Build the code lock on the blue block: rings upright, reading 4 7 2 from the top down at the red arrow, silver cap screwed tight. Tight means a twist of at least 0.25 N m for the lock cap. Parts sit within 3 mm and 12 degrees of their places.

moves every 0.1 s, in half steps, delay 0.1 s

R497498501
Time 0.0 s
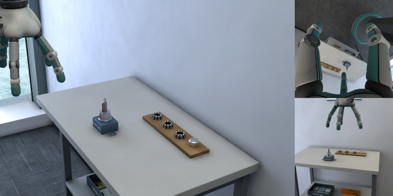C526 R427593464500600500487500599158t500410647i585472647m553573647r447573647l415472647e373463517

B504496500
B513487500
B524475500
B531467500
B531467500
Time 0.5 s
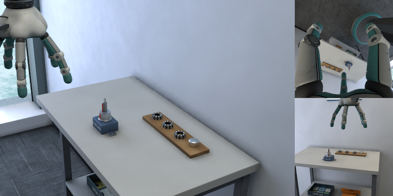C526 R433592458500600500487500599158t500410647i585472647m553573647r447573647l415472647e378462513

B525473500
B514485500
hold
R490494509
hold
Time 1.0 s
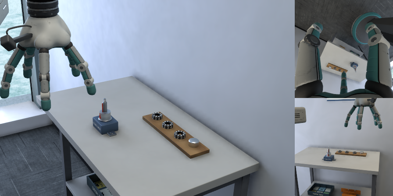C526 R444593449500600500487500599158t500410647i585472647m553573647r447573647l415472647e390462503

hold
hold
hold
hold
hold
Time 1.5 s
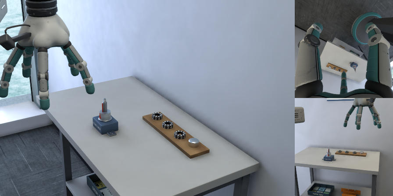C526 R444593449500600500487500599158t500410647i585472647m553573647r447573647l415472647e390463503

R498498504
R504504510500504500500t500504500i496501500m498497500r502497500l504501500
R513510521500508500500t500507500i493502500m496494500r504494500l507502500
R527516539500510500500t500510500i491503500m494492500r506492500l509503500
R538522553500510500500t500510500i491503500m494492500r506492500l509503500
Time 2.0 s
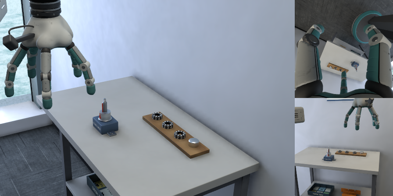C526 R446594453500600500490500600152t500416647i580474647m549568647r451568647l420474647e391463504

R544526562500512500500t500508500i490503500m494492500r506492500l510503500
R544528566501512498500t500506500i490503500m494492500r506492500l510503500
R544528566501512498500t500505500i490504500m494491500r506491500l510504500
R542528565500512500500t500506500i490504500m494491500r506491500l510504500
R545528564500512500500t500507500i490504500m494491500r506491500l510504500
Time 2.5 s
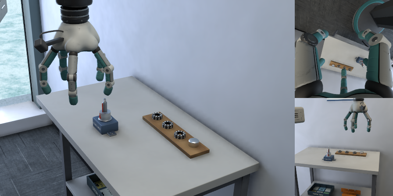C526 R458602470500600500501500600123t500428647i565479647m540555647r460555647l435479647e399465506

R545528564501514498500t500508500i489503500m493491500r507491500l510503500
R544528566501514498500t500508500i489503500m493491500r507491500l511503500
R544528566501512498500t500508500i489503500m493491500r507491500l511503500
R543528564501512498500t500508500i489504500m493491500r507491500l511504500
R543528564501512498500t500508500i489504500m493491500r507491500l511504500
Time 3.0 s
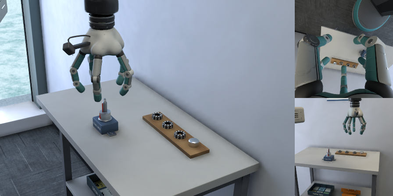C526 R471610487500600500513500599093t500440647i549484647m530542647r470542647l451484647e409469511

R543528564500512500500t500509500i489504500m493490500r507490500l511504500
R545528564500512500500t500510500i489504500m493490500r507490500l511504500
R543530564501512498500t500511500i489503500m493490500r507490500l511503500
R543530564501512498500t500511499i494502499m496495499r504495499l506502499
R544532562501512498500t500511499i495501499m497496499r503496499l506502499
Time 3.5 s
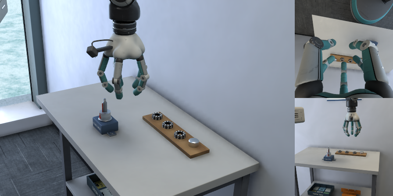C526 R483618505500600499525501597059t500456647i533489647m520528647r480528647l467489647e420475517

R542532561501512498500t500511500
R542534561503512499500t500502500i495502499m497496499r503496499l505501499
R542534561502512501500t500511496i481506492m488484492r512484492l519506492
R542536561500514500500t500502500i500500501m500500501r500500501l500500501
R542538561501514498500t500503500i499500500m499499500r501499500l501500500
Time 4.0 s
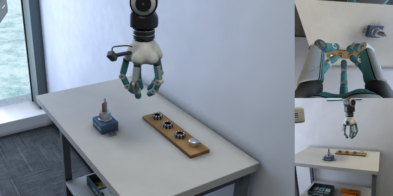C526 R494628522499600500536501593033t500470645i520493643m512517643r488517643l480493643e430484524

R540540560501512498500t500499502i509497504m506508504r494508504l491497504
R539542557501512498500
R538544555501512498500
R538548553501512498500
R535552551500512500500i501500500
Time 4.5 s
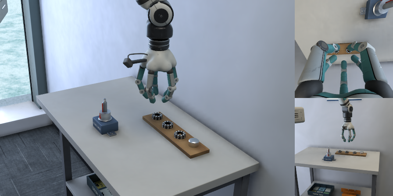C526 R505640538500600500547500588045t500470647i528491647m518524647r482524647l472491647e440497533

R530558547500512500500l499500500
R526562537501512498500
R521564528501512498500
R511552515501512498500
R504534506501508498500
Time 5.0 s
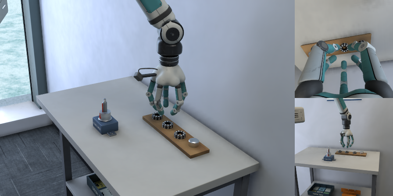C526 R513656549499600499557501582045t500469647i529491647m518525647r482525647l471491647e448514540

R500514500501504498500
hold
hold
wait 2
R497496497
R498496495
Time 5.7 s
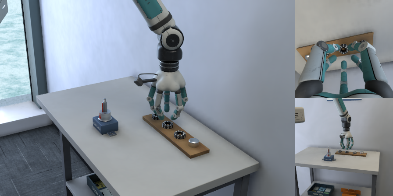C526 R513660549500600499559500581045t500469647i529491647m518525647r482525647l471491647e449518540

R497496497
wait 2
R499498497
R499500497
R501504498
R503510499
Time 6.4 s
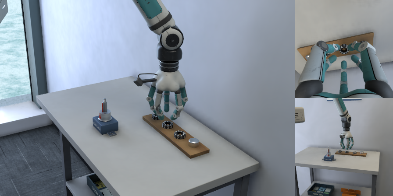C526 R513660549500600500559500581045t500469647i529491647m518525647r482525647l471491647e449518540

R503516499
R500522500
R500526500
R500526500
R499524497
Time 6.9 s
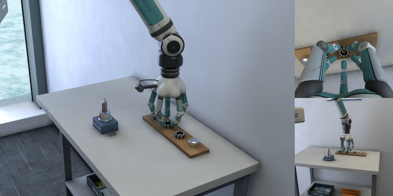C526 R514665549500600499559501581045t500469647i529491647m518525647r482525647l471491647e450522540

R499516497
R499510497
R498502499
R498500499
hold
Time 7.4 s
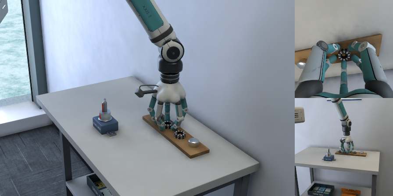C526 R514669549500600500559500581045t500469647i529491647m518525647r482525647l471491647e451526541

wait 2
Rt500504500i496501500m498496500r502496500l504501500
R499498497500502500500t500505500i495502500m497495500r503495500l505502500
Rt500505500i495502500m497495500r504495500l505502500
Rt500505500i495502500m496495500r504495500l506502500
R496498498t500505500i495502500m496495500r504495500l506502500
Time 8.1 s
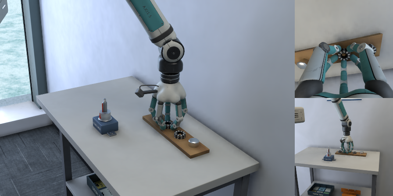C526 R514669549500600499560500580036t500474647i525492647m515521647r485521647l475492647e451526541

Rt500503500i494502500m498497500r502497500l506502500
Rt500503498i494501497m496495497r504495497l506502497
R498498499t500508495i488503493m492489492r508489492l512504492
R498486499t500513493i482506489m488484489r512484489l518506489
R496470498500502500500l518506489
R478448500500510500500m489485490l518506490
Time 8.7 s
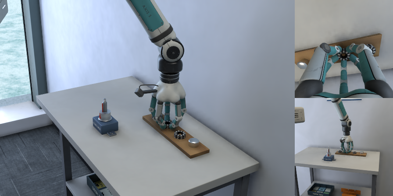C526 R514668549500600499560501580029t500477646i522493647m513518647r487518647l479493646e451525541

R454434500502516501500
R430432501500518500500
R411440500500520500500
R400448499500520500500
R398456500502518501500
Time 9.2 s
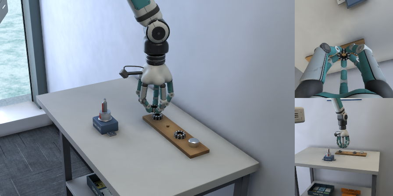C526 R500653550501600500570500571029t500477646i522493646m513518646r487518647l479493646e444505541

R395464502501518503500
R394470503499518502500
R400476501500518500500
R410482501500518500500
R435490501499516502500
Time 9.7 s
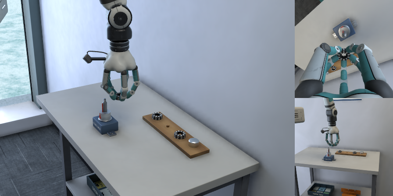C526 R473644550501600500581499558029t500477646i522493646m513518646r487518647l479493646e432488542

R460498498501514503500
R482500497
R494500498
hold
hold
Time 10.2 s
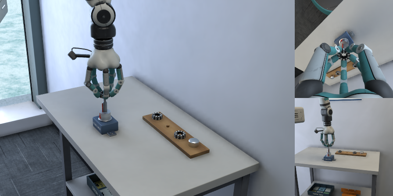C526 R463643550500600500587500550029t500477646i522493646m513518646r487518647l479493646e429484543

R496502498
R496508498
R498516499
R501522498
R499520497
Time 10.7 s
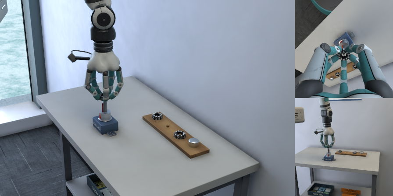C526 R463646550500600500587500550029t500477646i522493646m513518646r487518647l479493646e431486543

R497514497
R499516497
R498522499
R498528499
R499530497
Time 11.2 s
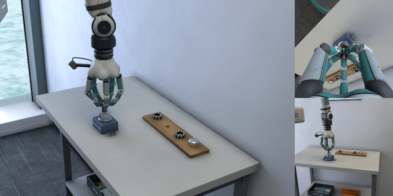C526 R463652550500600500587500550029t500477646i522493646m513518646r487518647l479493646e434491544

R497526497
R497516497
R498506499
R498502499
hold
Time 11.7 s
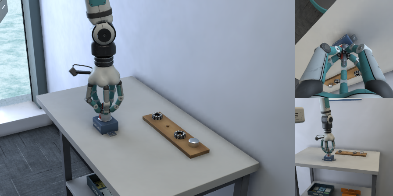C526 R463657550500600500587500550029t500477646i522493646m513518646r487518647l479493646e438495545

hold
Rt500506497i491503496m495492496r506492496l509503496
Rt500501500i499500500m500499500r500499500l501500500
Rt500499500i501500500m500501500r500501500l499500500
Rr500501500
Rt500499499i501500499m500500499r500500499l500500499
R499498497t500499500m501501500r500501500l499500500
R499488497t500495500i505498500m503504500r497504500l495498500
R499472497t500494500i506498500m505506499r495506499l494498499
R501450498i504498501m503504500r496505500l495498500
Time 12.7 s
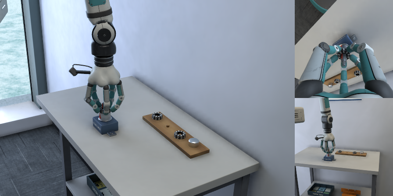C526 R463656550500600500586500550036t500474646i525492646m515521647r485521647l475492647e437495544

R506438496500502500500t500499500i502499500r498502500l498499500
R529448488
R556466480500502500500
R581484473500504500500
R595498470
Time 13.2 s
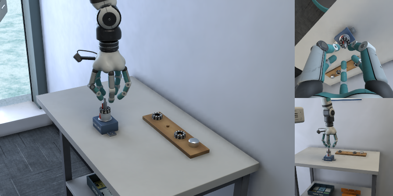C526 R470644548500600500587500549045t500470646i529490646m518525647r482525647l471491646e432487541

R600510468500502500500
R598516468t500499500
R597520469501502498500
R597526469
R596532469498502499500
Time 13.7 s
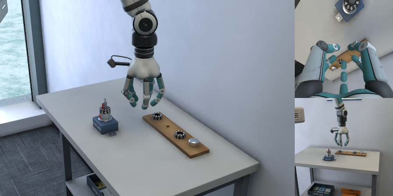C526 R496647541500600500588500547046t500469646i529490646m518525647r482525647l471491646e441498536

R593536470498504499500
R583540474
R568542479501502498500
R543536486
R520526493
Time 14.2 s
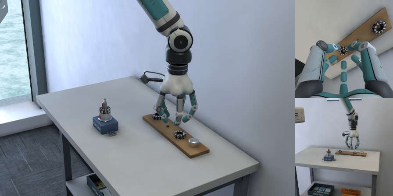C526 R520657534499600500589501545046t500469646i529490646m518525647r482525647l471491646e450520532

R505512498499502497500
hold
R498498499
hold
hold
R499506497
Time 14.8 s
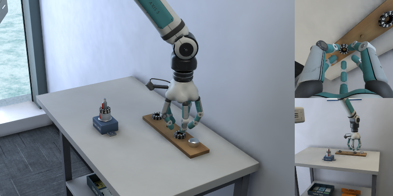C526 R523661533500600500590500544046t500469646i529490646m518525647r482525647l471491646e451525531

R499514497
R498522499
R498526499
R498526499
R499520497
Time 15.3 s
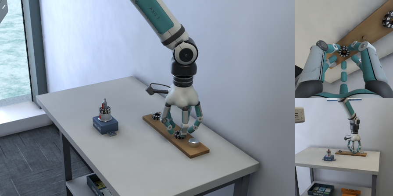C526 R523665533500600500590500544046t500469646i529490646m518525647r482525647l471491646e452529531

R496512498
R498504499
hold
hold
hold
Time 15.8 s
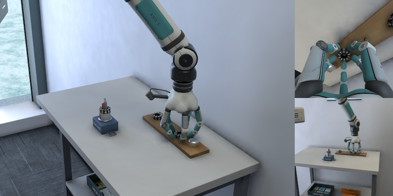C526 R523669533500600499590500544046t500469646i529490646m518525647r482525647l471491646e453532531

Rt500503500i497501500m498497500r502497500l503501500
R498498499500498500500t500504500i496502500m497496500r503496500l504501500
Rt500504500i496502500m497496500r503496500l504501500
Rt500504500i496502500m496496500r503496500l504501500
Rt500504500i495501500m497496500r503496500l504501500
Rt500504500i495501500m497495500r503496500l504502500
Rt500499500i498500500m499499499r501500499l504502500
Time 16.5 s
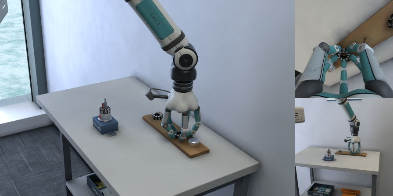C526 R523669533500600499589500545033t500475646i524493647m514520647r485519647l476492646e453532531

Rt500504498i494502497m495494496r504494496l506502497
R496490498t500509496i487504493m491489493r508489493l512504493
R496478498t500513494i482506490m488484490r511485491l517505490
R498468499500492500500m489485490
R496464500500484500500
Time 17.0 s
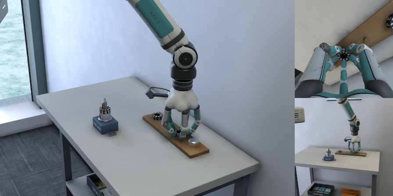C526 R523667533500600499589500545029t500477646i522493646m513518646r487518646l478493646e452530531

R488464502500474500500l516506491
R481468503502466501500m490486491
R476472505502462501500
R474476506500462500500
R471478507500464500500
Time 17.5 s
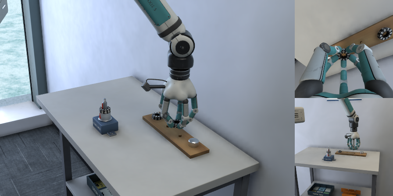C526 R519659534500600500575500566029t500477646i522493646m513518646r487517646l478493646e450521532

R471480507500464500500
R469480507500462500500
R468482508500462500500
R468484508500464500500
R468484508500464500500
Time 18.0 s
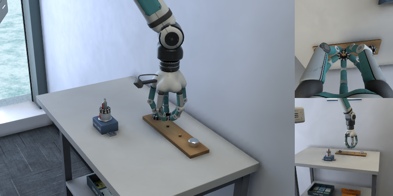C526 R512654536500600500548500588029t500477646i522493646m513518646r487517646l478493646e447512533

R466486508499464502500
R466486508499462502500
R466486508500462500500
R466486508502464501500
R466488508502464501500
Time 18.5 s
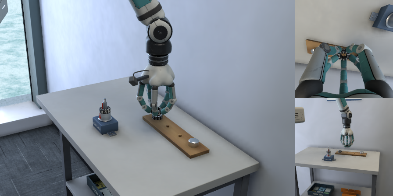C526 R503650539500600499515501599029t500477646i522493646m513518646r487517646l478493646e444504535

R466490508500462500500
R466488509500462500500
R466488509500464500500
R466490508500464500500
R466490508500464500500
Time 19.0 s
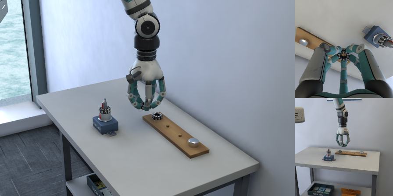C526 R495648541500600500481500598029t500477646i522493646m513518646r487517646l478493646e441498536

R466490508500462500500
R464490509500462500500
R465492507500464500500
R466492508500464500500
R466492508502462501500
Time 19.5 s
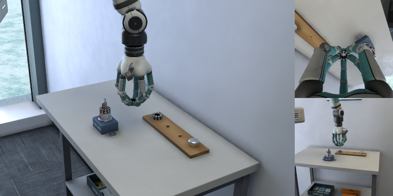C526 R486646544500600500448501586029t500477646i522493646m513518646r487517646l478493646e437493538

R466492509502462501500
R464492509499464502500
R465492507500464500500
R466492508500464500500t500512494m491486492r510487493l517505491
R465494507500464500500
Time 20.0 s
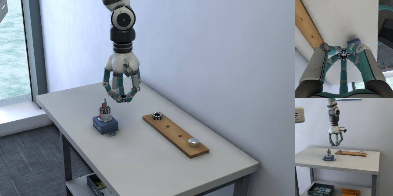C526 R477644546500600500422500563029t500477646i522493646m513518646r487517646l478493646e434489539

R466494509500462500500
R466494509500462500500
R465496507500464500500
R466496508500464500500
R469498507502468501500
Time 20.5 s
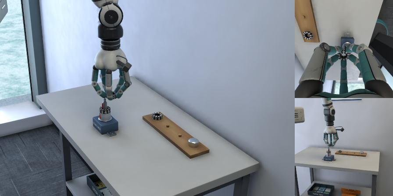C526 R469643549500600500407500536029t500477646i522493646m513518646r487518647l478492646e431486542

R476500505502474501500
R485502500500486500500
R494500500
Ri483505490m491485491r511487491
hold
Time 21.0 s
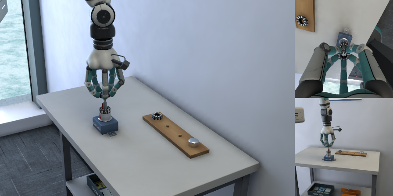C526 R463643550500600500401500514029t500477646i522493646m513518646r487518647l478492646e429484543

hold
R499502497500498500500
R499508497500496500500
R499516497
R499520497
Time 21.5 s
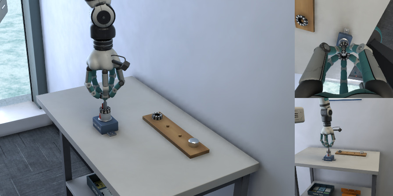C526 R463644550500600500401500513029t500477646i522493646m513518646r487518646l479493646e430485543

R499518497
R498516499
R496520498
R499524497
R499524497
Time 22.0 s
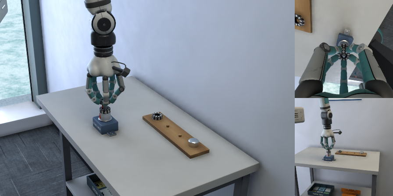C526 R463650550500600500401500513029t500477646i522493646m513518646r487518646l479493646e434490544

R499518497i483506491m490486492r509486492
hold
hold
hold
R498500499500498500500t500509496i487504494m493489494r508490494l513504494
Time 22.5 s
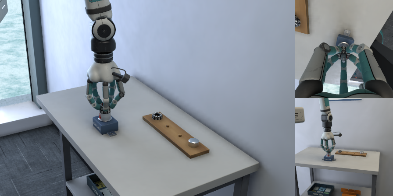C526 R463654550500600500401500513029t500477646i522493646m513518647r487517646l479492646e436493544

Rt500503499i495502498m497496498r503496498l504501498
Rt500499500i500500499m500501500r499500500l499500500
Ri501500500
Rt500499500m501500500r500501500
R499498497i501500500m501500500r500501500l499500500
R499488497t500497500i502499500m502502500r498502500l497499500
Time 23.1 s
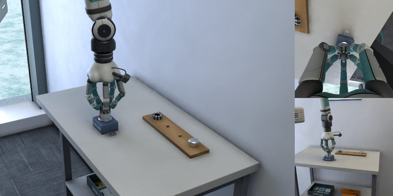C526 R463654550500600500401500512033t500475646i524493646m514519647r486519647l477492646e436493544

R499476497t500494500i505498500m504506500r496506500l494498500
R503460499500498500500l495499500
R512450503500496500500t500498500r498504500
R535454510500494500500m501501500
R560468517500494500500
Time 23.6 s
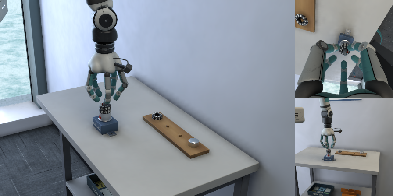C526 R465645551500600499400500510045t500469646i528491646m518525647r482525647l471491646e432487544

R579488523500494500500
R589504526502494501500
R591518527
R589526526501496498500
R585536525501494498500
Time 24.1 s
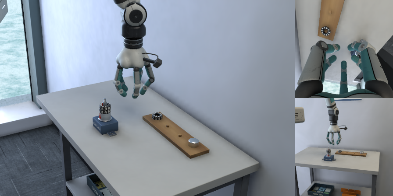C526 R485644557499600500400499505045t500470646i529491647m518525647r482525647l471491646e436493545

R579544523501494498500
R564552518501494498500
R547554513
R526542506501496498500
R511526500501496498500
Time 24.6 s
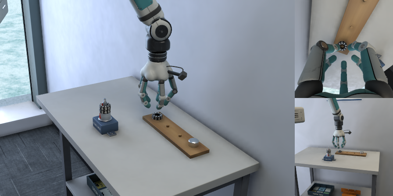C526 R505658564499600500400499500045t500470646i529491647m518525647r482525647l471491646e445512549

R501512498
hold
hold
hold
R498506499
R498514499
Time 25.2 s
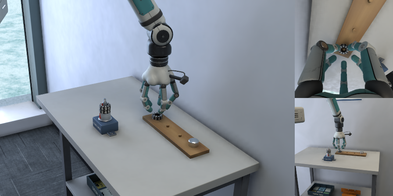C526 R506661564500600500400500498045t500470646i529491647m518525647r482525647l471491646e447516549

R496522498
R499526497
R499526497
R499520497
R498510499
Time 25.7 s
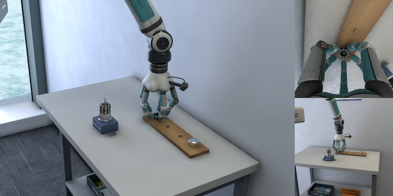C526 R506667564500600500400500498045t500470646i529491647m518525647r482525647l471491646e448521550

R498504499
hold
hold
hold
Rt500503500i497501500m497496499r502497500l503501500
Rt500504500i495502500m496495499r503496500l504501500
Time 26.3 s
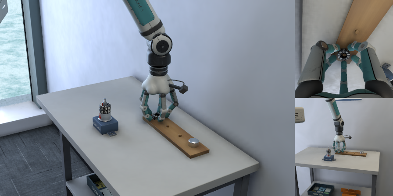C526 R506669564500600500400500498045t500470646i529491647m518525647r482525647l471491646e448523550

Rt500504500r503496500l504501500
Rt500504500i495502500m497496500r503496500l504501500
Rt500504500i495501500m497497500r503496500l504501500
Rt500504500i495501500m497497500r503495500l504501500
Rt500499500i499500500m501500500r501499500l502501500
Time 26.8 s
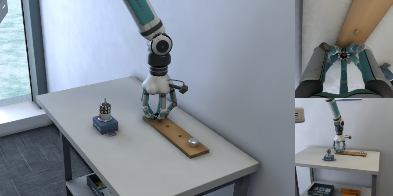C526 R506669564500600500400500498032t500476647i523493647m514519647r486520647l476492647e448523550

R499498497500502500500t500504498i493502496m496494497r505494496l506502497
R499488497t500509495i486505492m492488493r509488492l513504493
R497474497500506500500t500513493i482506489m489485490r511484489l517506490
R489460495500518500500i482506490r511485490
R481456494500530500500t500512495
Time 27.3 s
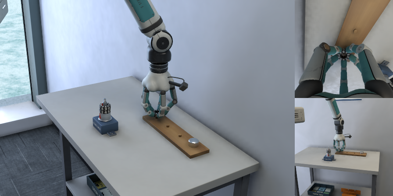C526 R505666564500600500400500502029t500477646i521493646m513517646r487518646l478493646e448521549

R473454491500536500500i483506491l516505492
R468458489500538500500
R462464486500538500500
R459468485500538500500
R457470484500536500500
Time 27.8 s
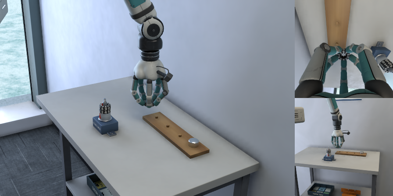C526 R498655562500600500407500536029t500477646i521493646m513517646r487518646l478493646e444508548

R454472485500536500500
R454476485500538500500
R453478482499538502500
R453478482501536503500
R452480484502536501500
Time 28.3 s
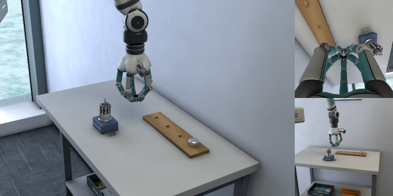C526 R487649558501600500422501563029t500477646i521493646m513517646r487518646l478493646e438497546

R452482484500536500500
R451482484500536500500
R451484484500538500500
R451486484499538502500
R451488484500536500500
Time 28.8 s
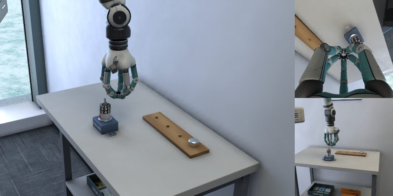C526 R473644554500600500451500587029t500477646i521493646m513517646r487518646l478493646e433489544

R451488482500536500500
R459494485500532500500
R472498490500524500500
R485500494499514502500
R495500496
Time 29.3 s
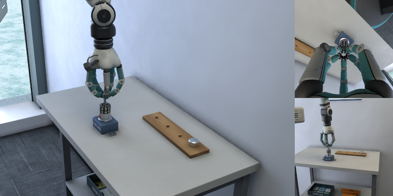C526 R463643550500600500477500597029t500477646i521493646m513517646r487518646l478493646e429484543

hold
hold
R498502499
R497508501
R498516499
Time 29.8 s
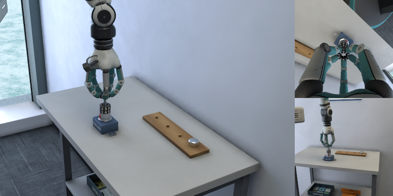C526 R463644550500600499478501598029t500477646i521493646m513517646r487518646l478493646e430485543

R498522499
R499518497501500498500
R497514497
R497512497t500513493m490487492r510486491
R498510499
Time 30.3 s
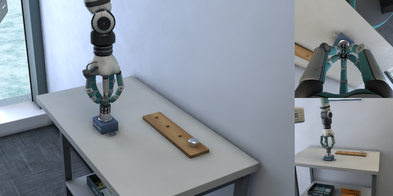C526 R463649550500600499478501598029t500477646i521493646m513517646r487518646l478493646e433488544

R498508499
R498506499
R499504497
hold
hold
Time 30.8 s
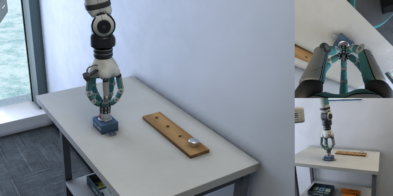C526 R463651550500600500478501598029t500477646i521493646m513518646r487518646l478493646e434490544

Rt500509496i487504494m493489494r508489494l513503494
Rt500503499i496501498m498496498r503496498l504501498
Rt500499500i501500500m500501500r500501500l499500500
hold
Rm500501500r500501500
R498498499500498500500t500499500i501500500r499500500l499500500
R498488499t500497500i503499500m502502500r498502500l497499500
R499472497500498500500t500494500i506498500m504505500r496505500l495498500
R509450493500494500500
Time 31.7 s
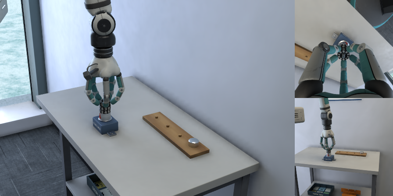C526 R463649551500600499477501597036t500473646i524492646m515520646r485521647l475492646e434490544

R523436486502490501500t500498500r498503500
R549440475502490501500
R573454466500490500500
R589474459500490500500
R595492455500490500500t500499500
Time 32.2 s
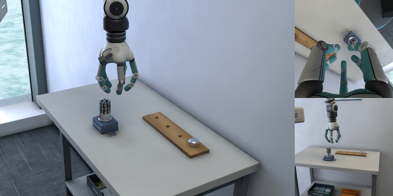C526 R476635545500600500469500595044t500470646i529491647m518525646r482524647l471490646e428482539

R596506453500490500500
R595514455498490499500
R593522454499490497500
R592528456501490498500
R591534458501490498500
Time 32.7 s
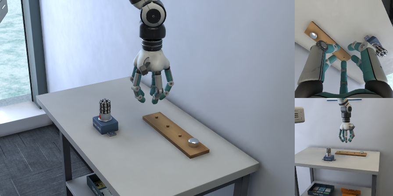C526 R502639534500600500460500592045t500469646i529491647m518525646r482524647l471490646e438494532

R589540459501490498500
R586546460499490497500
R582552461498490499500
R570556467498490499500
R555556473501490498500
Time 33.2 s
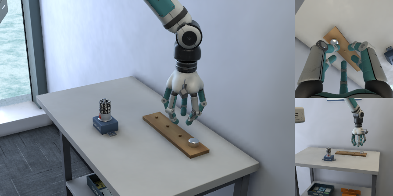C526 R525652523499600500452500588045t500469646i529491647m518525646r482524647l471490646e449517526

R533544483501490498500
R514530493
R504514500499496497500
hold
hold
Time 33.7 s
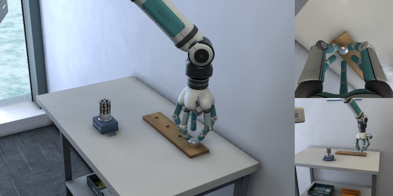C526 R532661521499600500446500584045t500469646i529491647m518525646r482524647l471490646e453534524

hold
hold
R499506497
R499514497
R497524497
R498528499
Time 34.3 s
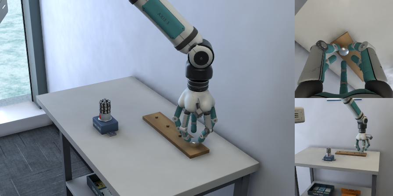C526 R532663520500600500446500584045t500469646i529491647m518525646r482524647l471490646e453535524

R498526499
R498518499
R496512498
hold
R498500499
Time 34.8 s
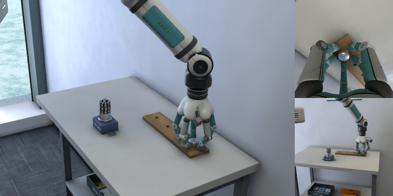C526 R532669520500600500446500584045t500469646i529491647m518525646r482524647l471490646e453541524

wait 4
R497498501
hold
R497498501
hold
hold
hold
Rt500502500i497501500m498497500r503497500l502501500
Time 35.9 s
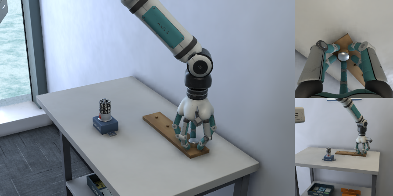C526 R532669521500600500446500584045t500469646i529491647m518525646r482524647l471490646e453541525

Rt500504500i495501500m497496500r503496500l504502500
Rr503496500
Rt500504500i495501500m497496500r503495499l504501500
Rt500504500i495502500m497496500r503495499l504501500
Rt500504500i495502500m497496500r503496500l504501500
Rt500504500i495502500m497496500r503497500l504501500
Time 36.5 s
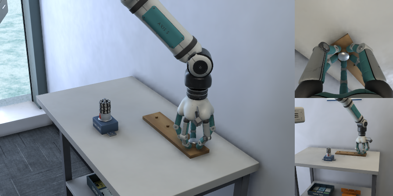C526 R532669521500600500446500584034t500474646i524492647m514520647r486519646l475492646e453541525

R498496499t500499500i499500500m497496500r500501500l504501500
R498486499500498500500t500502499i495502498m498496498r503496498l504501499
R493472501500492500500t500508496i487504493m493490493r508489493l511504494
R476454510501482498500t500514493i480507488m489485489r512483489l518506489
R453440519500472500500t500515492i479507487m488484488r513483488l520507488
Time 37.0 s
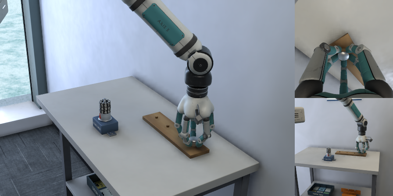C526 R532666521500600500444500583027t500477646i520493647m512516646r488517646l479493647e453538525

R431440530500468500500t500514493m489485489r512483489
R415448536500466500500
R405456540500466500500i481507489
R402462541501466503500r511483489l519506489
R402468541501466503500
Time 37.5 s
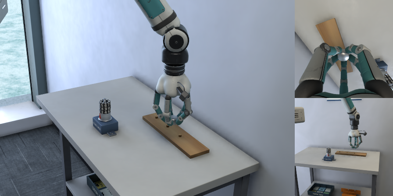C526 R516654528501600500425501566025t500478645i519493646m511516646r488516646l480493646e447511529

R402472541499466502500
R400476541499466502500
R400478542502466501500
R400480542502466501500
R400482541499466502500
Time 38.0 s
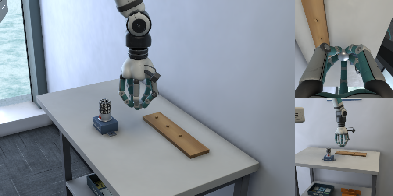C526 R490646539500600499408501539025t500478645i519493646m511516645r488516646l480493646e438494535

R408486539499466502500
R418490535502466501500
R441496523502472501500
R464500513499478502500
R482500506499488502500
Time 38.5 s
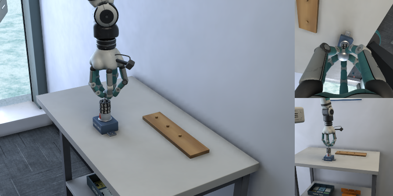C526 R465643550501600500400501506025t500478645i519493646m511516645r488516646l480493646e430485542

R494498500502496501500
Rm491484490r510482489
hold
R499500497500500500500
R499504497
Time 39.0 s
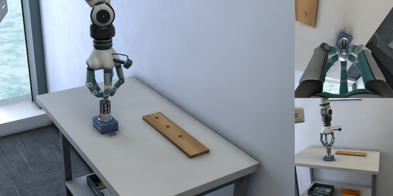C526 R463643550500600500400500500025t500478645i519493646m511515646r488516646l480493646e429484543

R497508497
R498510495
R500508496
R499506497
R498506499
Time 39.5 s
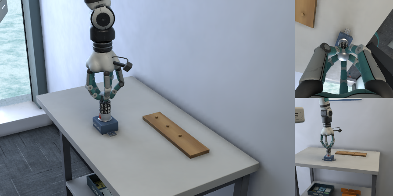C526 R463645550500600500400500500025t500478645i519493646m511515646r488516646l480493646e431486543

R498506499
R499506497
hold
hold
R498500499500516500500t500514493i481508489l520507488
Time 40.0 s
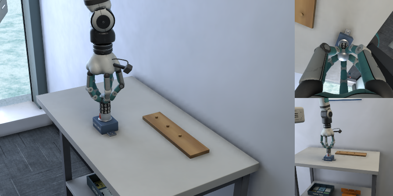C526 R463647550500600500400500500025t500478645i519493646m511515646r488516646l480493646e432487543

R498500499500538500500i480508488m490484489r511481488l521507487
R499500497500568500500
R499500497500592500500
R499500497500604500500
R499500497500606500500
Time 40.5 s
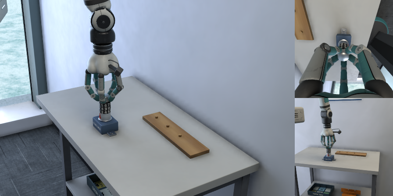C526 R463647550500600500411500545025t500478645i519494646m511515646r488516646l480493646e432487543

R499500497500606500500
R499500497500606500500
R497500497501606498500
R498500495501606498500
R498500495500606500500
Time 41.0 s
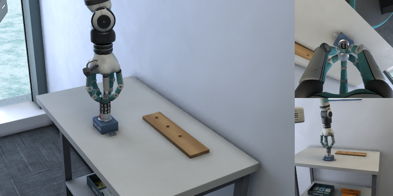C526 R463647550500600500487500599025t500478645i519494646m511516646r488516646l480494646e432487544

R498500495502606501500
R498500495500606500500
R497500497500606500500
R495500496500606500500
R495500496500606500500
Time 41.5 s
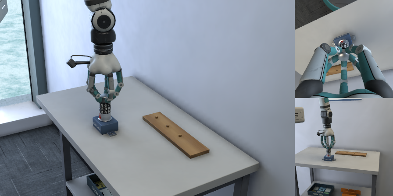C526 R463647551500600500568500573025t500479645i519494646m511516646r488517646l480494646e432487543

R495500496500606500500
R495498496500606500500
R495498496500606500500m489483488r509480487l521505487
R495500496500606500500
R495498496500606500500
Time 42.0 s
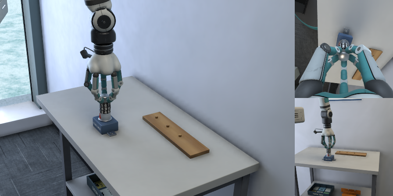C526 R463647550500600500599500484025t500479645i519494646m511516646r488517646l480494646e432487543

R495498496500606500500
R494498498500606500500
R494498498500606500500
R494498498500606500500
R494498498500608500500
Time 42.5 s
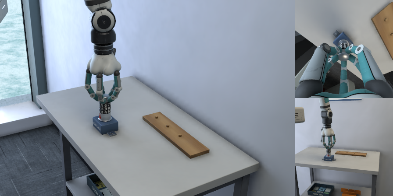C526 R463647550500600500532500405025t500479645i519494646m511516646r488516646l480493646e432487543

R496498498500608500500
R496498498500606500500
R496498498500606500500
R496498498500602500500
R498498499500588500500
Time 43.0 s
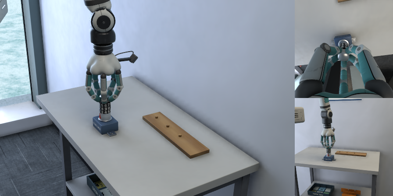C526 R463647550500600500439500421025t500478645i519494646m511516646r488516646l480493646e432487543

R498498499500570500500
R498498499500540500500
R498498499500514500500m490483489r510480488l521507487
hold
hold
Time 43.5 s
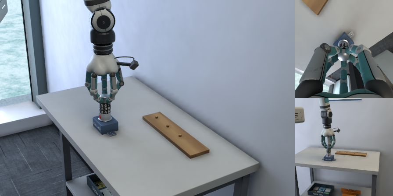C526 R463647550500600500408500462025t500478645i519494646m511516646r488516646l480493646e432487543

Rt500511495i485506492m492487493r507485492l516505491
R498498499500496500500t500504499i495502498m497495498r503495498l506502498
R498498499500492500500t500499500i500499500m500500499r500500499l499500500
R498498499502486501500m500500499r500500499
R498500499502468501500t500499499i500500499m500500499r500500499l500500499
R498500499500448500500i500500499m500500499r499500499l500500499
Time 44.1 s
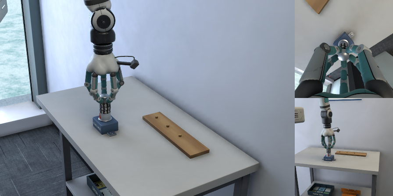C526 R463647550500600500410500456029t500477646i521493647m512518646r487518646l478493646e432487543

R498498499500422500500t500497500i502499500m502502500r498502500l498499500
R498498499500404500500t500496500i503498500m502502500r498502500l497499500
R499498497500396500500t500497500m502502500
R499498497500392500500t500501500m501500500
R499498497500392500500t500501500i502500500m502502500r499502500
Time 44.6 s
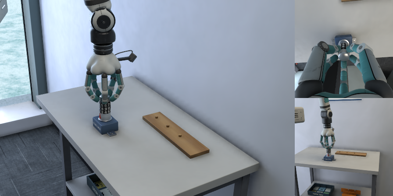C526 R463647550500600500462500407035t500473645i524492646m514520646r485520646l476492646e432487543

R498498499500392500500t500500501i502500500l499500500
R496498498500392500500m502502501r499502501
R497498497500394500500t500499501l499500501
R499498497500394500500l499500501
R499498497500394500500t500499500i501500500
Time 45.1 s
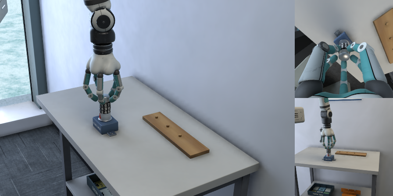C526 R463647550500600500557499418039t500473646i526492646m516522647r484522646l474492646e432487543

R499498497500392500500
R499498497500392500500
R498498499500394500500
R498498499499394502500
R499498497499392502500
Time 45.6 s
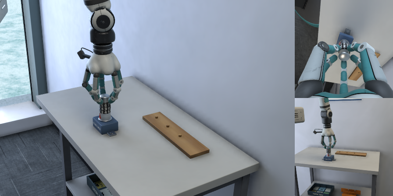C526 R463647550501600500600499503040t500472646i526492646m516522647r484522647l474492647e432487543

R499498497500392500500
R499498497500394500500
R498498499500394500500
R498498499500392500500
R497498497500392500500
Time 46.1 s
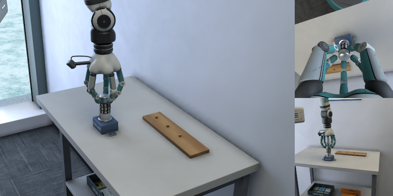C526 R463647550500600500553500585040t500472646i527492646m516522647r484522647l474492647e432487543

R497496497500392500500
R499498497500394500500
R498498499500394500500
R498498499500392500500
R499498497500392500500
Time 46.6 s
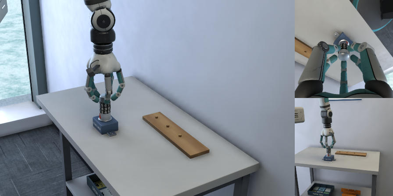C526 R463647550500600500457500590040t500472646i527492646m516522647r484522647l474492647e432487543

R499498497500394500500
R499498497500394500500
R498498499500404500500
R499498497500422500500
R499498497500450500500
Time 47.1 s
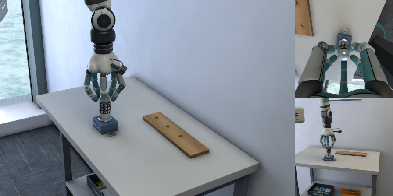C526 R463646550500600500401500517040t500472646i527492646m516522647r484522647l474492647e432487543

hold
R496498498500496500500
hold
Rm499499500r500499500l501500500
Rt500504500i497501500m497496500r503496500l505501500
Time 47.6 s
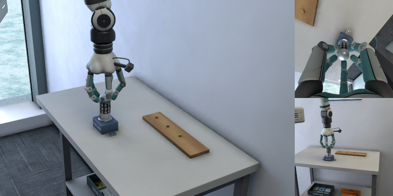C526 R463646550500600499400500494040t500472646i527492646m516522647r484522647l474492647e431487543

R499498497500502500500t500505500i496501500l505502500
R499498497500506500500t500505500i496501500m497496500r503496500l506502500
R499498497501512498500t500505500i496501500m497495500r503496500l506502500
R499498497501526498500t500499500i496501500m497495500r503496500l501500499
R499500497502546501500t500499500i496501501m499499500r500499500
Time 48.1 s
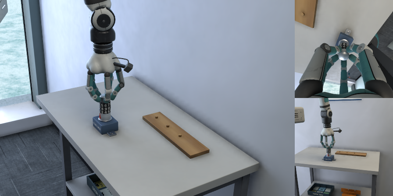C526 R463646550501600500400501501029t500477647i522493646m513517648r487518647l478494648e431487543

R499500497502570501500t500504499i498501499m497497498r502496498l506501498
R499500497500592500500t500511496i490504494m491490493r508489493l515504493
R499500497500602500500t500516493i482506489m487483488r513482488l523507488
R499498497500606500500t500517491i479507487m485480485r515479485l526507485
R499498497500608500500i480507488
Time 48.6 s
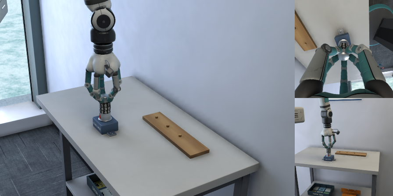C526 R463647550500600500428500569026t500479647i520493646m512516647r489518647l479495647e432487543

R499496497500608500500
R499496497500608500500r512479486
R497496497500606500500
R497496497500606500500
R497496497500608500500
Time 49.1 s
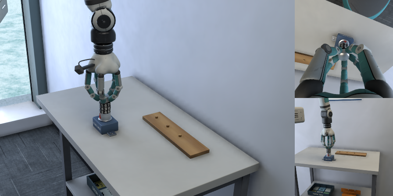C526 R463647550500600500519500598025t500479646i519493646m513516647r489518647l480495647e432487543

R497496497500608500500i481508489
R497496497500606500500
R497496497500606500500
R497496497500608500500
R497496497500608500500
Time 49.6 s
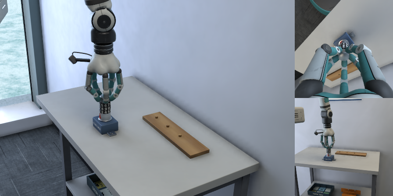C526 R463647550500600500592500538025t500479646i520493646m513516647r489518647l480495647e432487543

R497496497500608500500
R497496497500608500500
R497496497500606500500
R497496497500606500500i482509489m484482486r511479486l525505485
R497496497500608500500
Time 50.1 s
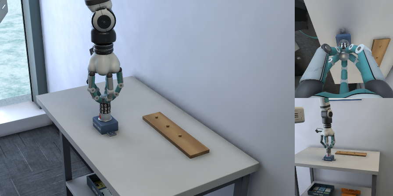C526 R463647550500600500583500444025t500479646i520493646m513516647r489517647l480495647e432487543

R497496497500608500500
R497496497498606499500
R496496498498606499500
R496496498500608500500
R496496498501608498500
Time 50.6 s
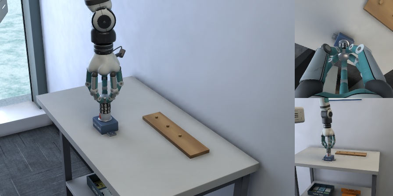C526 R463647550500600500498500400025t500479646i520494646m512516647r489517647l480495647e432487543

R496496498500606500500
R496496498500606500500
R496496498500600500500
R496496498500584500500
R496496498500558500500
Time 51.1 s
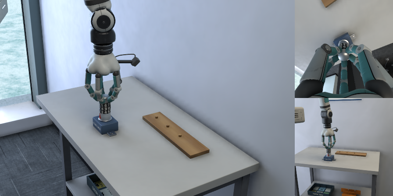C526 R463647550500600500418500443025t500479646i520494646m512516647r489517646l480495647e432487543

R496496498500528500500
hold
hold
Rt500513493i486507492m488485489r509483490l521505488
R498496499500496500500t500505498i494503498m495494497r504493497l508502497
R498496499500490500500t500499500i501500500m500501500r500501500l499500500
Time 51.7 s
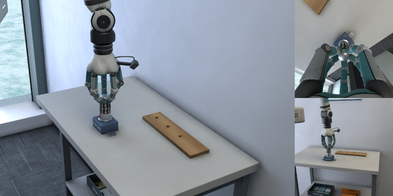C526 R463647550500600500408500460025t500479647i520494646m512516647r489517647l480495647e432487543

R498496499500484500500
R499498497500468500500m500500499r500500499l500500499
R499498497500446500500t500500499i500500499m500500499r500500499l500500499
R496498498500422500500t500498499i502499499m501501499r499502499l498499499
R496498498500404500500t500494500i506498500m504505500r496505500l494498500
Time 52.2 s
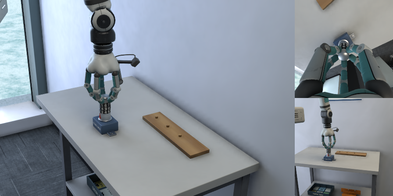C526 R463647550501600500421500439030t500477647i522493646m514518647r487519647l478494647e432487543

R499498497500396500500t500494500i507498500m504506500l495498500
R501498498500394500500t500497500i505498501m502504500r497502500
R499498497499394502500i501499501l500499500
R496498498499394502500t500501500i499500501
R498498499500392500500
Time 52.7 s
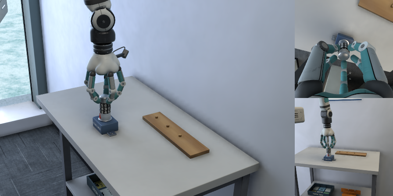C526 R463647550500600499503499400041t500471646i529491647m517523647r484523646l473491647e432487543

R499498497502392501500
R499498497502394501500
R499498497500394500500
R498498499500394500500
R498498499500394500500
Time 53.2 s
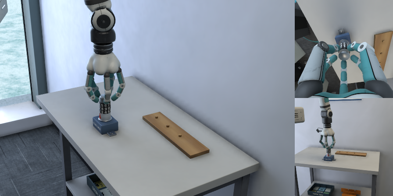C526 R463647550500600500585500447041t500472646i527491647m517523647r483522646l473491647e432487543

R499498497500394500500
R497498497500394500500
R497498497500394500500
R499498497500394500500
R499498497500392500500
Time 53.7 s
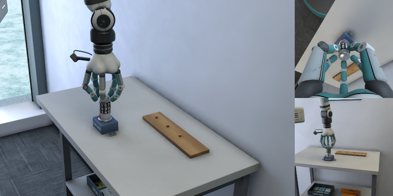C526 R463646550500600500591500541041t500472646i527491647m517523647r483522646l473491647e432487543

R498498499500392500500
R498498499500394500500
R498498499500394500500
R499500497500394500500
R499500497500394500500
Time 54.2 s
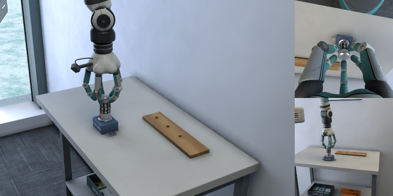C526 R463646550500600500515500599041t500472646i527491647m517523647r483522646l473491647e431487543

R499498497500394500500
R497498497500394500500
R496498498500394500500
R498498499500394500500
R499498497500394500500
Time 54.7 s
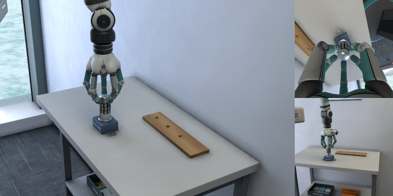C526 R463647550500600500426500568041t500472646i527491647m517523647r483522646l473491647e432487543

R499498497500404500500
R499498497500420500500
R498498499500450500500
R498498499500480500500
hold
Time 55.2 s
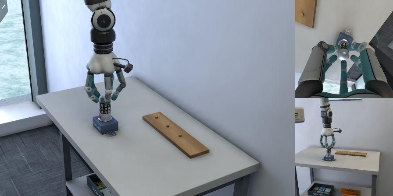C526 R463646550500600499400500497041t500472646i527491647m517523647r483522646l473491647e432487543

hold
hold
hold
R500500496
hold
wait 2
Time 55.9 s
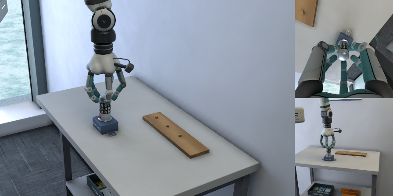C526 R463647550500600499400500495041t500472646i527491647m517523647r483522646l473491647e432487543

Rt500502500i497501500m499498500r501499500l503501500
R496498498500502500500t500505500i494502500m497496500r503497500l505502500
R496498498500508500500l505502499
R499498497501514498500t500505500i494502499m497496500r503496500l506502499
R499498497501532498500t500501500i494502499m497496500r503496500l501500500
R499498497502552501500t500499500i494502500m497496500r503496500
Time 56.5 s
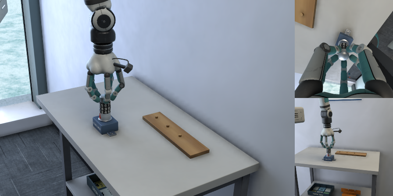C526 R463647550500600499400500501032t500476647i522493647m514519647r486520646l477493647e432487543

R499498497502578501500i499500500m497495500r499500500
R499498497500596500500t500507497i492503495m495494496r504493496l509502496
R499500497500604500500t500512495i486505491m492489492r508488492l516504492
R501500498500606500500t500515493i480507488m488484488r512483489l522506488
R499498497500608500500t500515492i479508487m487482486r513481487l524506486
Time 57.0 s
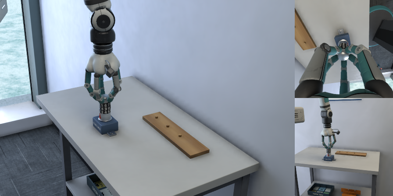C526 R463647550500600500426500567027t500478646i519493646m512516647r487518646l478494647e432487543

R499496497500608500500
R499496497500606500500r512480487l523505487
R499494497500606500500
R499494497500606500500
R500494496500608500500
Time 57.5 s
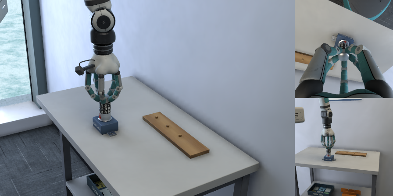C526 R463647550500600500515500599026t500479645i518493646m512516646r489518646l479495646e432487543

R500494496500608500500
R500494496500606500500
R500494496500606500500
R498494495501606498500
R498494495499606497500m485483487r510480488l522505488
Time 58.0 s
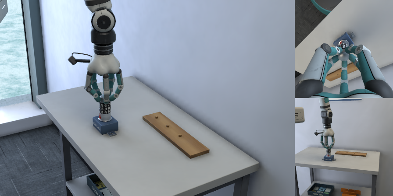C526 R463647550500600500591500541026t500479645i519493646m513516646r489518646l479495646e432488543

R498494495500608500500
R498494495500608500500i480509487
R498494495500606500500
R498494495500606500500
R496494494500608500500
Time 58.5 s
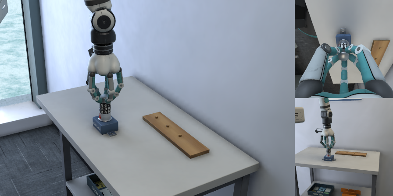C526 R463647550500600500585500447026t500479646i519493646m513516646r489518646l479495646e432488543

R495494496500608500500
R495494496500606500500
R495494496500606500500i479510486m485484487
R495494496500606500500
R495494496500608500500
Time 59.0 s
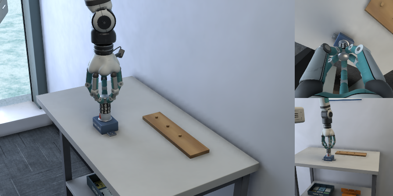C526 R463647550500600500502500400025t500479646i519493646m512516646r489518646l479494646e432488543

R495494496500608500500
R495494496500606500500
R494494498500594500500
R496494498500576500500
R496494498500548500500
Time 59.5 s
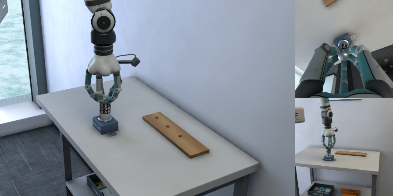C526 R463647550500600500420500440025t500479646i519494646m512516646r488518646l479494647e432488543

R496494498500520500500t501515492i480509487m486484488l522506486
hold
hold
Rt501510495i486506492m491489493r508487492l515504492
R496494498500496500500t500502499i497502499m498497499r502497499l504501499
R496494498500492500500t500499500i501500500m500501500r499500500l500500501
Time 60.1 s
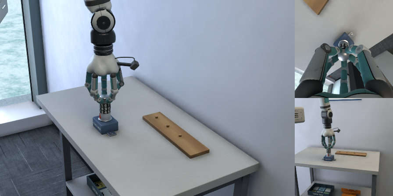C526 R463647550500600500409500460026t500479646i519494646m512516646r488518646l479494646e432488543

R496496498500484500500l499500500
R496498498500466500500t500500499i500500499m500500499r500500499
R498498499500446500500t500500499i500500499m500500499r500501499l500500499
R498496499500424500500t500497499i502499499m502503499r498503499l497500499
R496496498500404500500t500496500i503499499r498504500l496499499
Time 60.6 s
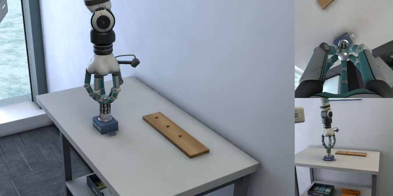C526 R463647550500600500421500438030t500476646i521493646m513518647r487519646l477493647e432487543

R497498497500396500500i503499499r498503500
R499498497500394500500t500499500i501499500l499499500
R501498498500394500500t500501500
R498498499500394500500t500500501i502499501m501502501l499499501
R498498499500394500500r499500501l499499500
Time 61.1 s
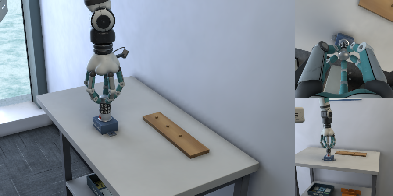C526 R463647550500600500503500400037t500473646i524492646m515521646r485523646l474492646e432487543

R499498497500394500500t500499501
R499498497500394500500m501501500
R497498497500396500500
R496498498500396500500
R498498499500394500500
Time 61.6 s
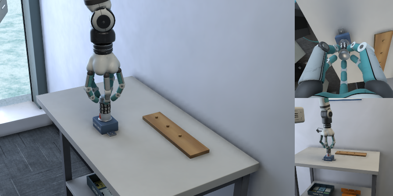C526 R463647550500600500579500439040t500472647i526491646m516522647r484523647l473491646e432487543

R499498497500394500500
R499498497500394500500
R499498497500394500500
R498498499500394500500
R498498499500394500500
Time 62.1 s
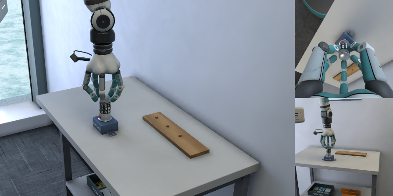C526 R463647550500600500592500540040t500472647i526491646m516523646r484523647l473491646e432487543

R498498499500394500500
R499498497500394500500
R499498497500394500500
R499500497500394500500
R498500499500394500500
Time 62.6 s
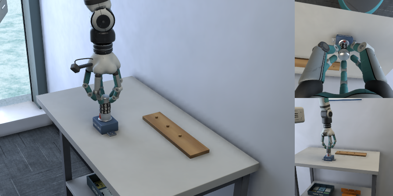C526 R463647550500600500517500598040t500472647i526491646m516523646r484523647l473491646e432487543

R496498498500394500500
R497498497500394500500
R499498497500396500500
R499498497500396500500
R498498499500394500500
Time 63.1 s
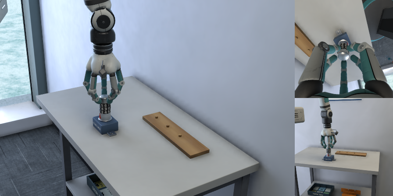C526 R463647550500600500428500569040t500472647i526491646m516523646r484523647l473491646e432487543

R498498499500404500500
R499498497500422500500
R497498497501450498500
hold
R499498497500496500500
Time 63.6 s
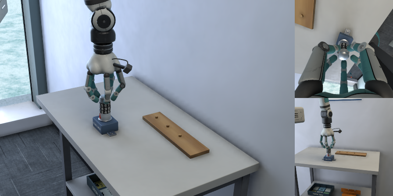C526 R463647550500600500400500503040t500472647i526491646m516523646r484523647l473491646e432487543

hold
hold
Rt500501500r501499500
Rt500505500i497501500m498497500r503496500l504501500
R496498498500502500500t500505500i496502500m497496500r503496500
R498498499500506500500t500506500i496502500r503495500l504501500
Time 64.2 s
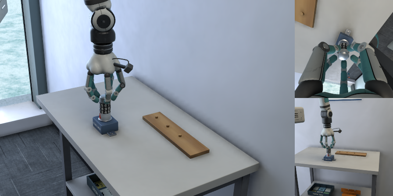C526 R463647550500600500400500498038t500474647i526491646m516522647r484522647l474491646e432487543

R498498499500512500500t500501500i496502500m497496500r503495500l505502500
R497500497500526500500i495501500m497496500r503495500
R497500497500546500500i498501500m497496500r500499499l505502500
R499500497500570500500t500505498i497501498m498498498r503496497l503501498
R499500497501592498500t500511495i489504494m494492494r508489493l512504493
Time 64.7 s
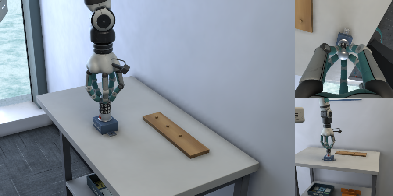C526 R463647550500600499402500518029t500476647i521492647m513517647r487518648l478493647e432487543

R497500497501604498500t500516492i482507489m489485489r513482488l520506488
R497498497500606500500t500517491i479508487m487482487r514479486l523506487
R497498497502606501500l522506487
R497498497500606500500i480507488
R497498497500606500500
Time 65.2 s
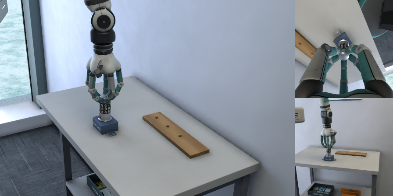C526 R463647550500600500455500589026t500479646i520493646m512517646r488517647l479494646e432487543

R497498497500606500500
R497498497500606500500
R497498497500608500500
R497498497500608500500
R497498497500606500500
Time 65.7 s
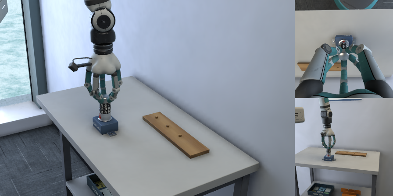C526 R463647550500600500550500587026t500479646i519494646m512517646r488517647l479494646e432487543

R497498497500606500500
R497498497500606500500
R495498496500606500500
R495498496500606500500
R495498496500606500500i481508489m486483488r513478486l522504488
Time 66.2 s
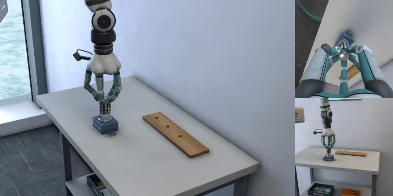C526 R463647550500600500600500507026t500479646i520493646m512517646r488517647l479494646e432487543

R495498496500606500500
R495498496500606500500
R494498498500606500500
R494498498500606500500
R494498498500606500500
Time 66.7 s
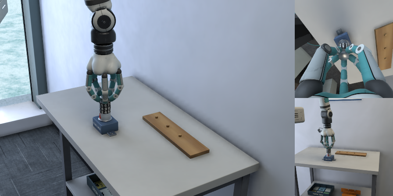C526 R463647550500600500561500421026t500479646i520494646m512517646r488517647l480494646e432487543

R494498498500608500500
R494498498500608500500
R494498498500606500500
R496498498500606500500
R496498498500606500500
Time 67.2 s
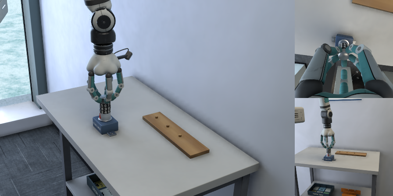C526 R463647550500600500468500405026t500479646i520493646m513516646r489517647l480494646e432487543

R496498498500600500500i480510488
R496498498500584500500m483485488r510477486
R497498497500560500500i481513488r507476486l522500488
R497498497500530500500i481515487m480487487l522498488
hold
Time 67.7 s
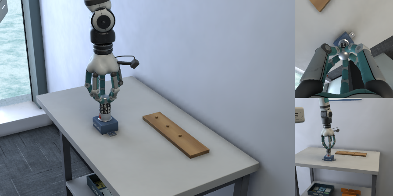C526 R463647550500600500412500453026t500478646i520490646m515514646r493519646l480497645e432487544

Ri481516487m479488487r504475486l522496488
hold
Rt500509496i488508494m490492494r503485493l512500494
Rt500501500i499501500m499499500r501499500l501501500
R499498497500500500500t500499500i501500500m500501500r500501500l500501500
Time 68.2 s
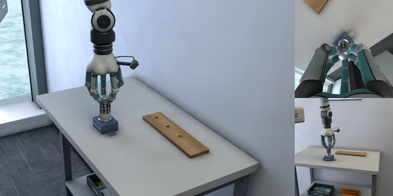C526 R463647550500600499409500459027t500478647i520489647m516514646r492518646l479496646e432487544

Rm500501500l499500500
R499500497502498501500t500500499m499501499r499500499
Rt500500499i501501499m500501499r499500499l500499499
R497498497500498500500t500496499i504500499m502504499r497503499l496498499
Rt500495499i507501500m501507500r492505500l495495500
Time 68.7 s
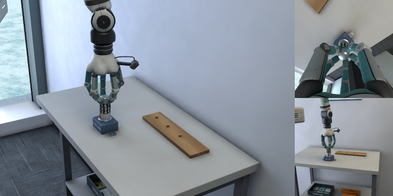C526 R463647550500600500409500458031t500476647i521488646m517516646r492521646l477497646e432487543

R499498497501488498500i506502501m500506501r493503501
R501498498501466498500t500499501i503502501m499504501r495501501l498497501
R499498497500442500500
R498498499500420500500i499501500r499499500
R498498499500404500500
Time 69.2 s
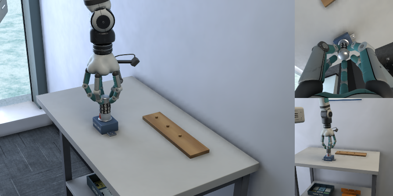C526 R463647550500600500427500432041t500472647i527491647m517522646r484524647l473492646e432487543

R499498497500400500500
R499500497500398500500
R499500497500398500500
R498498499500398500500
R498498499500398500500
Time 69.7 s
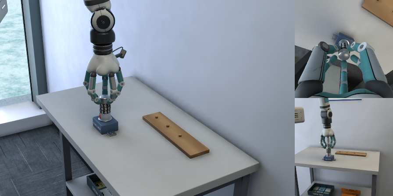C526 R463647550500600500511500401041t500472647i526491647m517522646r484523647l473492646e432487543

R499498497500404500500
R499498497500418500500
R499498497500442500500
R498500499500472500500
R498500499500492500500
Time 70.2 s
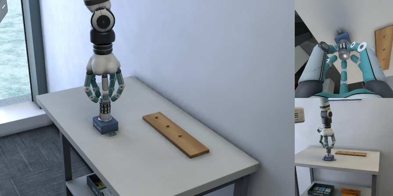C526 R463647550500600500573499432041t500472647i526491647m517522646r484523647l473492646e432487543

R499498497
hold
Rt500504499i497501500m498498500r502497500l503500500
R496498498500502500500t500506499i495502500m497497500r503495500l505501500
Rt500506500m497497500
R499498497500502500500t500504500i495502500m497497500r503495500l505501500
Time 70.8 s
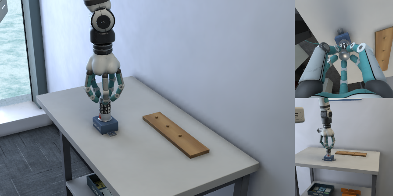C526 R463647550500600500574499433035t500475646i524492647m516521646r485521647l475492647e432487544

R499498497502504501500t500504500i495502500m497496500r503495500l505501500
Rt500501500i499500500m500501500r501499500l505501500
R499500497500508500500i500500499m500501500r500500499l502501500
R499500497500516500500t500506497i490504495m494492496r507491495l507503496
R498500499500532500500t500512493i481507490m489485491r511484490l515505491
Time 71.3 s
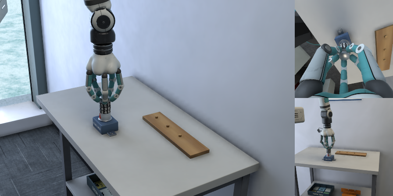C526 R463647550500600500571500430031t500478647i522492648m515520647r487519648l480493647e432487543

R499498497500550500500t500513493i480507489m488484490r511482489l517505490
R499498497500568500500t500514493i480509489m487485490r511481489l518503490
R499498497501582498500t500515492i479512487m484485488r510478487l520502489
R501496498501590498500i479515486m480486487r508477486l521499488
R503496499501594498500t500516492i480519486m477488487r504476488l520496490
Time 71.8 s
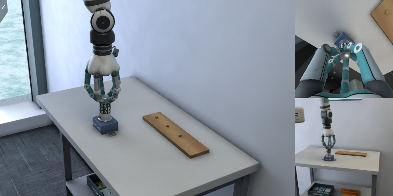C526 R462647550500600500521500402027t500480646i519486646m519514646r495519646l482499645e432488543

R503496499500584500500t500515492i481522486m475489487r501475488l520493490
R499498497500492500500i482523486m474490487r499474488l520491490
Rt501515492i482525486m473491487r498473488l520489490
hold
hold
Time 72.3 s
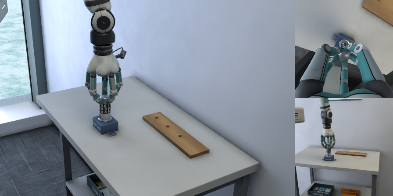C526 R463648550500600500501500400025t500480646i519489646m515516646r490517646l481495645e432488544

Rt501516491i482523485m478489487l522494488
R494498498500506500500
R494498498500528500500
R495498496500554500500t501516491m477489487r503475486l522492488
R497498497500548500500
Rt501516492m476490487r501474487l522491489
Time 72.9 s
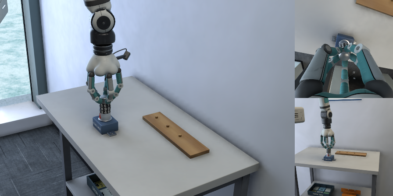C526 R463648550500600500480500402025t500480646i518488646m516515646r492518646l482496645e432488544

Rt501516492m474491487r500473487
Rt501516491l522490489
Rt501514492i482517487m480489488r505478488l520492490
Rt500506497i493509496m490497496r502491496l508499497
Rt500499500i500501500m500501500r499500500l499500500
R497498497503506499500i501501500
R497498497i501501500m499501500r498499500
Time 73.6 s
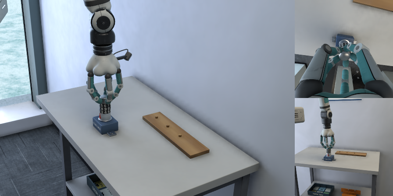C526 R462648550500600500476500403028t500479647i519486646m519514646r493520646l481498645e432488544

Rt500499500i501502500m498501500r498499500l500498500
Rt500498500i502502500m499503500r497501500l498498500
R499494497t500494499i506502499m500507499r493505499l494496500
R499488497500502500500t500490499i511501499m503512499r491507500l490495501
R499474497t500491500i513502499m502511500r492507501l490495501
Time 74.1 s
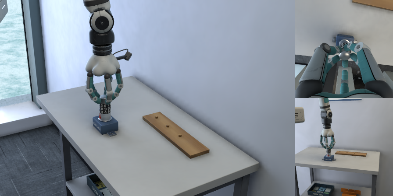C526 R462648550500600501475501403032t500476647i521485647m519517646r491520646l479496645e432487543

R497462497i508503500m501506501r494504501
R497452497i503503501
R499448497m499500500
R498448499
R498452499i499500500l500499500
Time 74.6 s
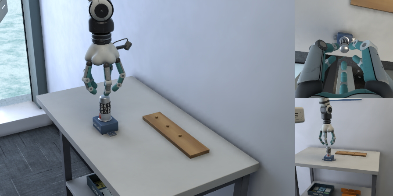C526 R462637550500600501474501403052t500466647i533489646m520527646r481527647l468491646e425480542

R499464497
R499474497
R499486497
hold
hold
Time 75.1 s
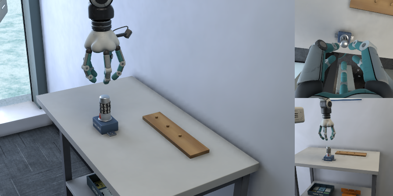C526 R462629550500600501474501403051t500466647i532489647m520527646r481527647l469490646e419474540

hold
hold
hold
hold
hold
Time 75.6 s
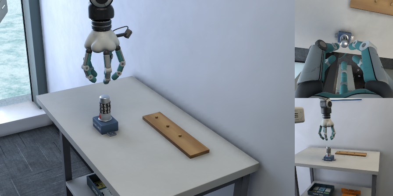C526 R462629550500600501474501403051t500466647i532489647m520527646r481527647l469490646e419474540

hold
hold
hold
hold
hold
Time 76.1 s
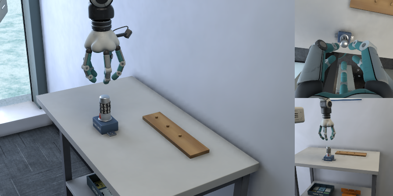C526 R462629550500600501474501403051t500466647i532489647m520527646r481527647l469490646e419474540

done
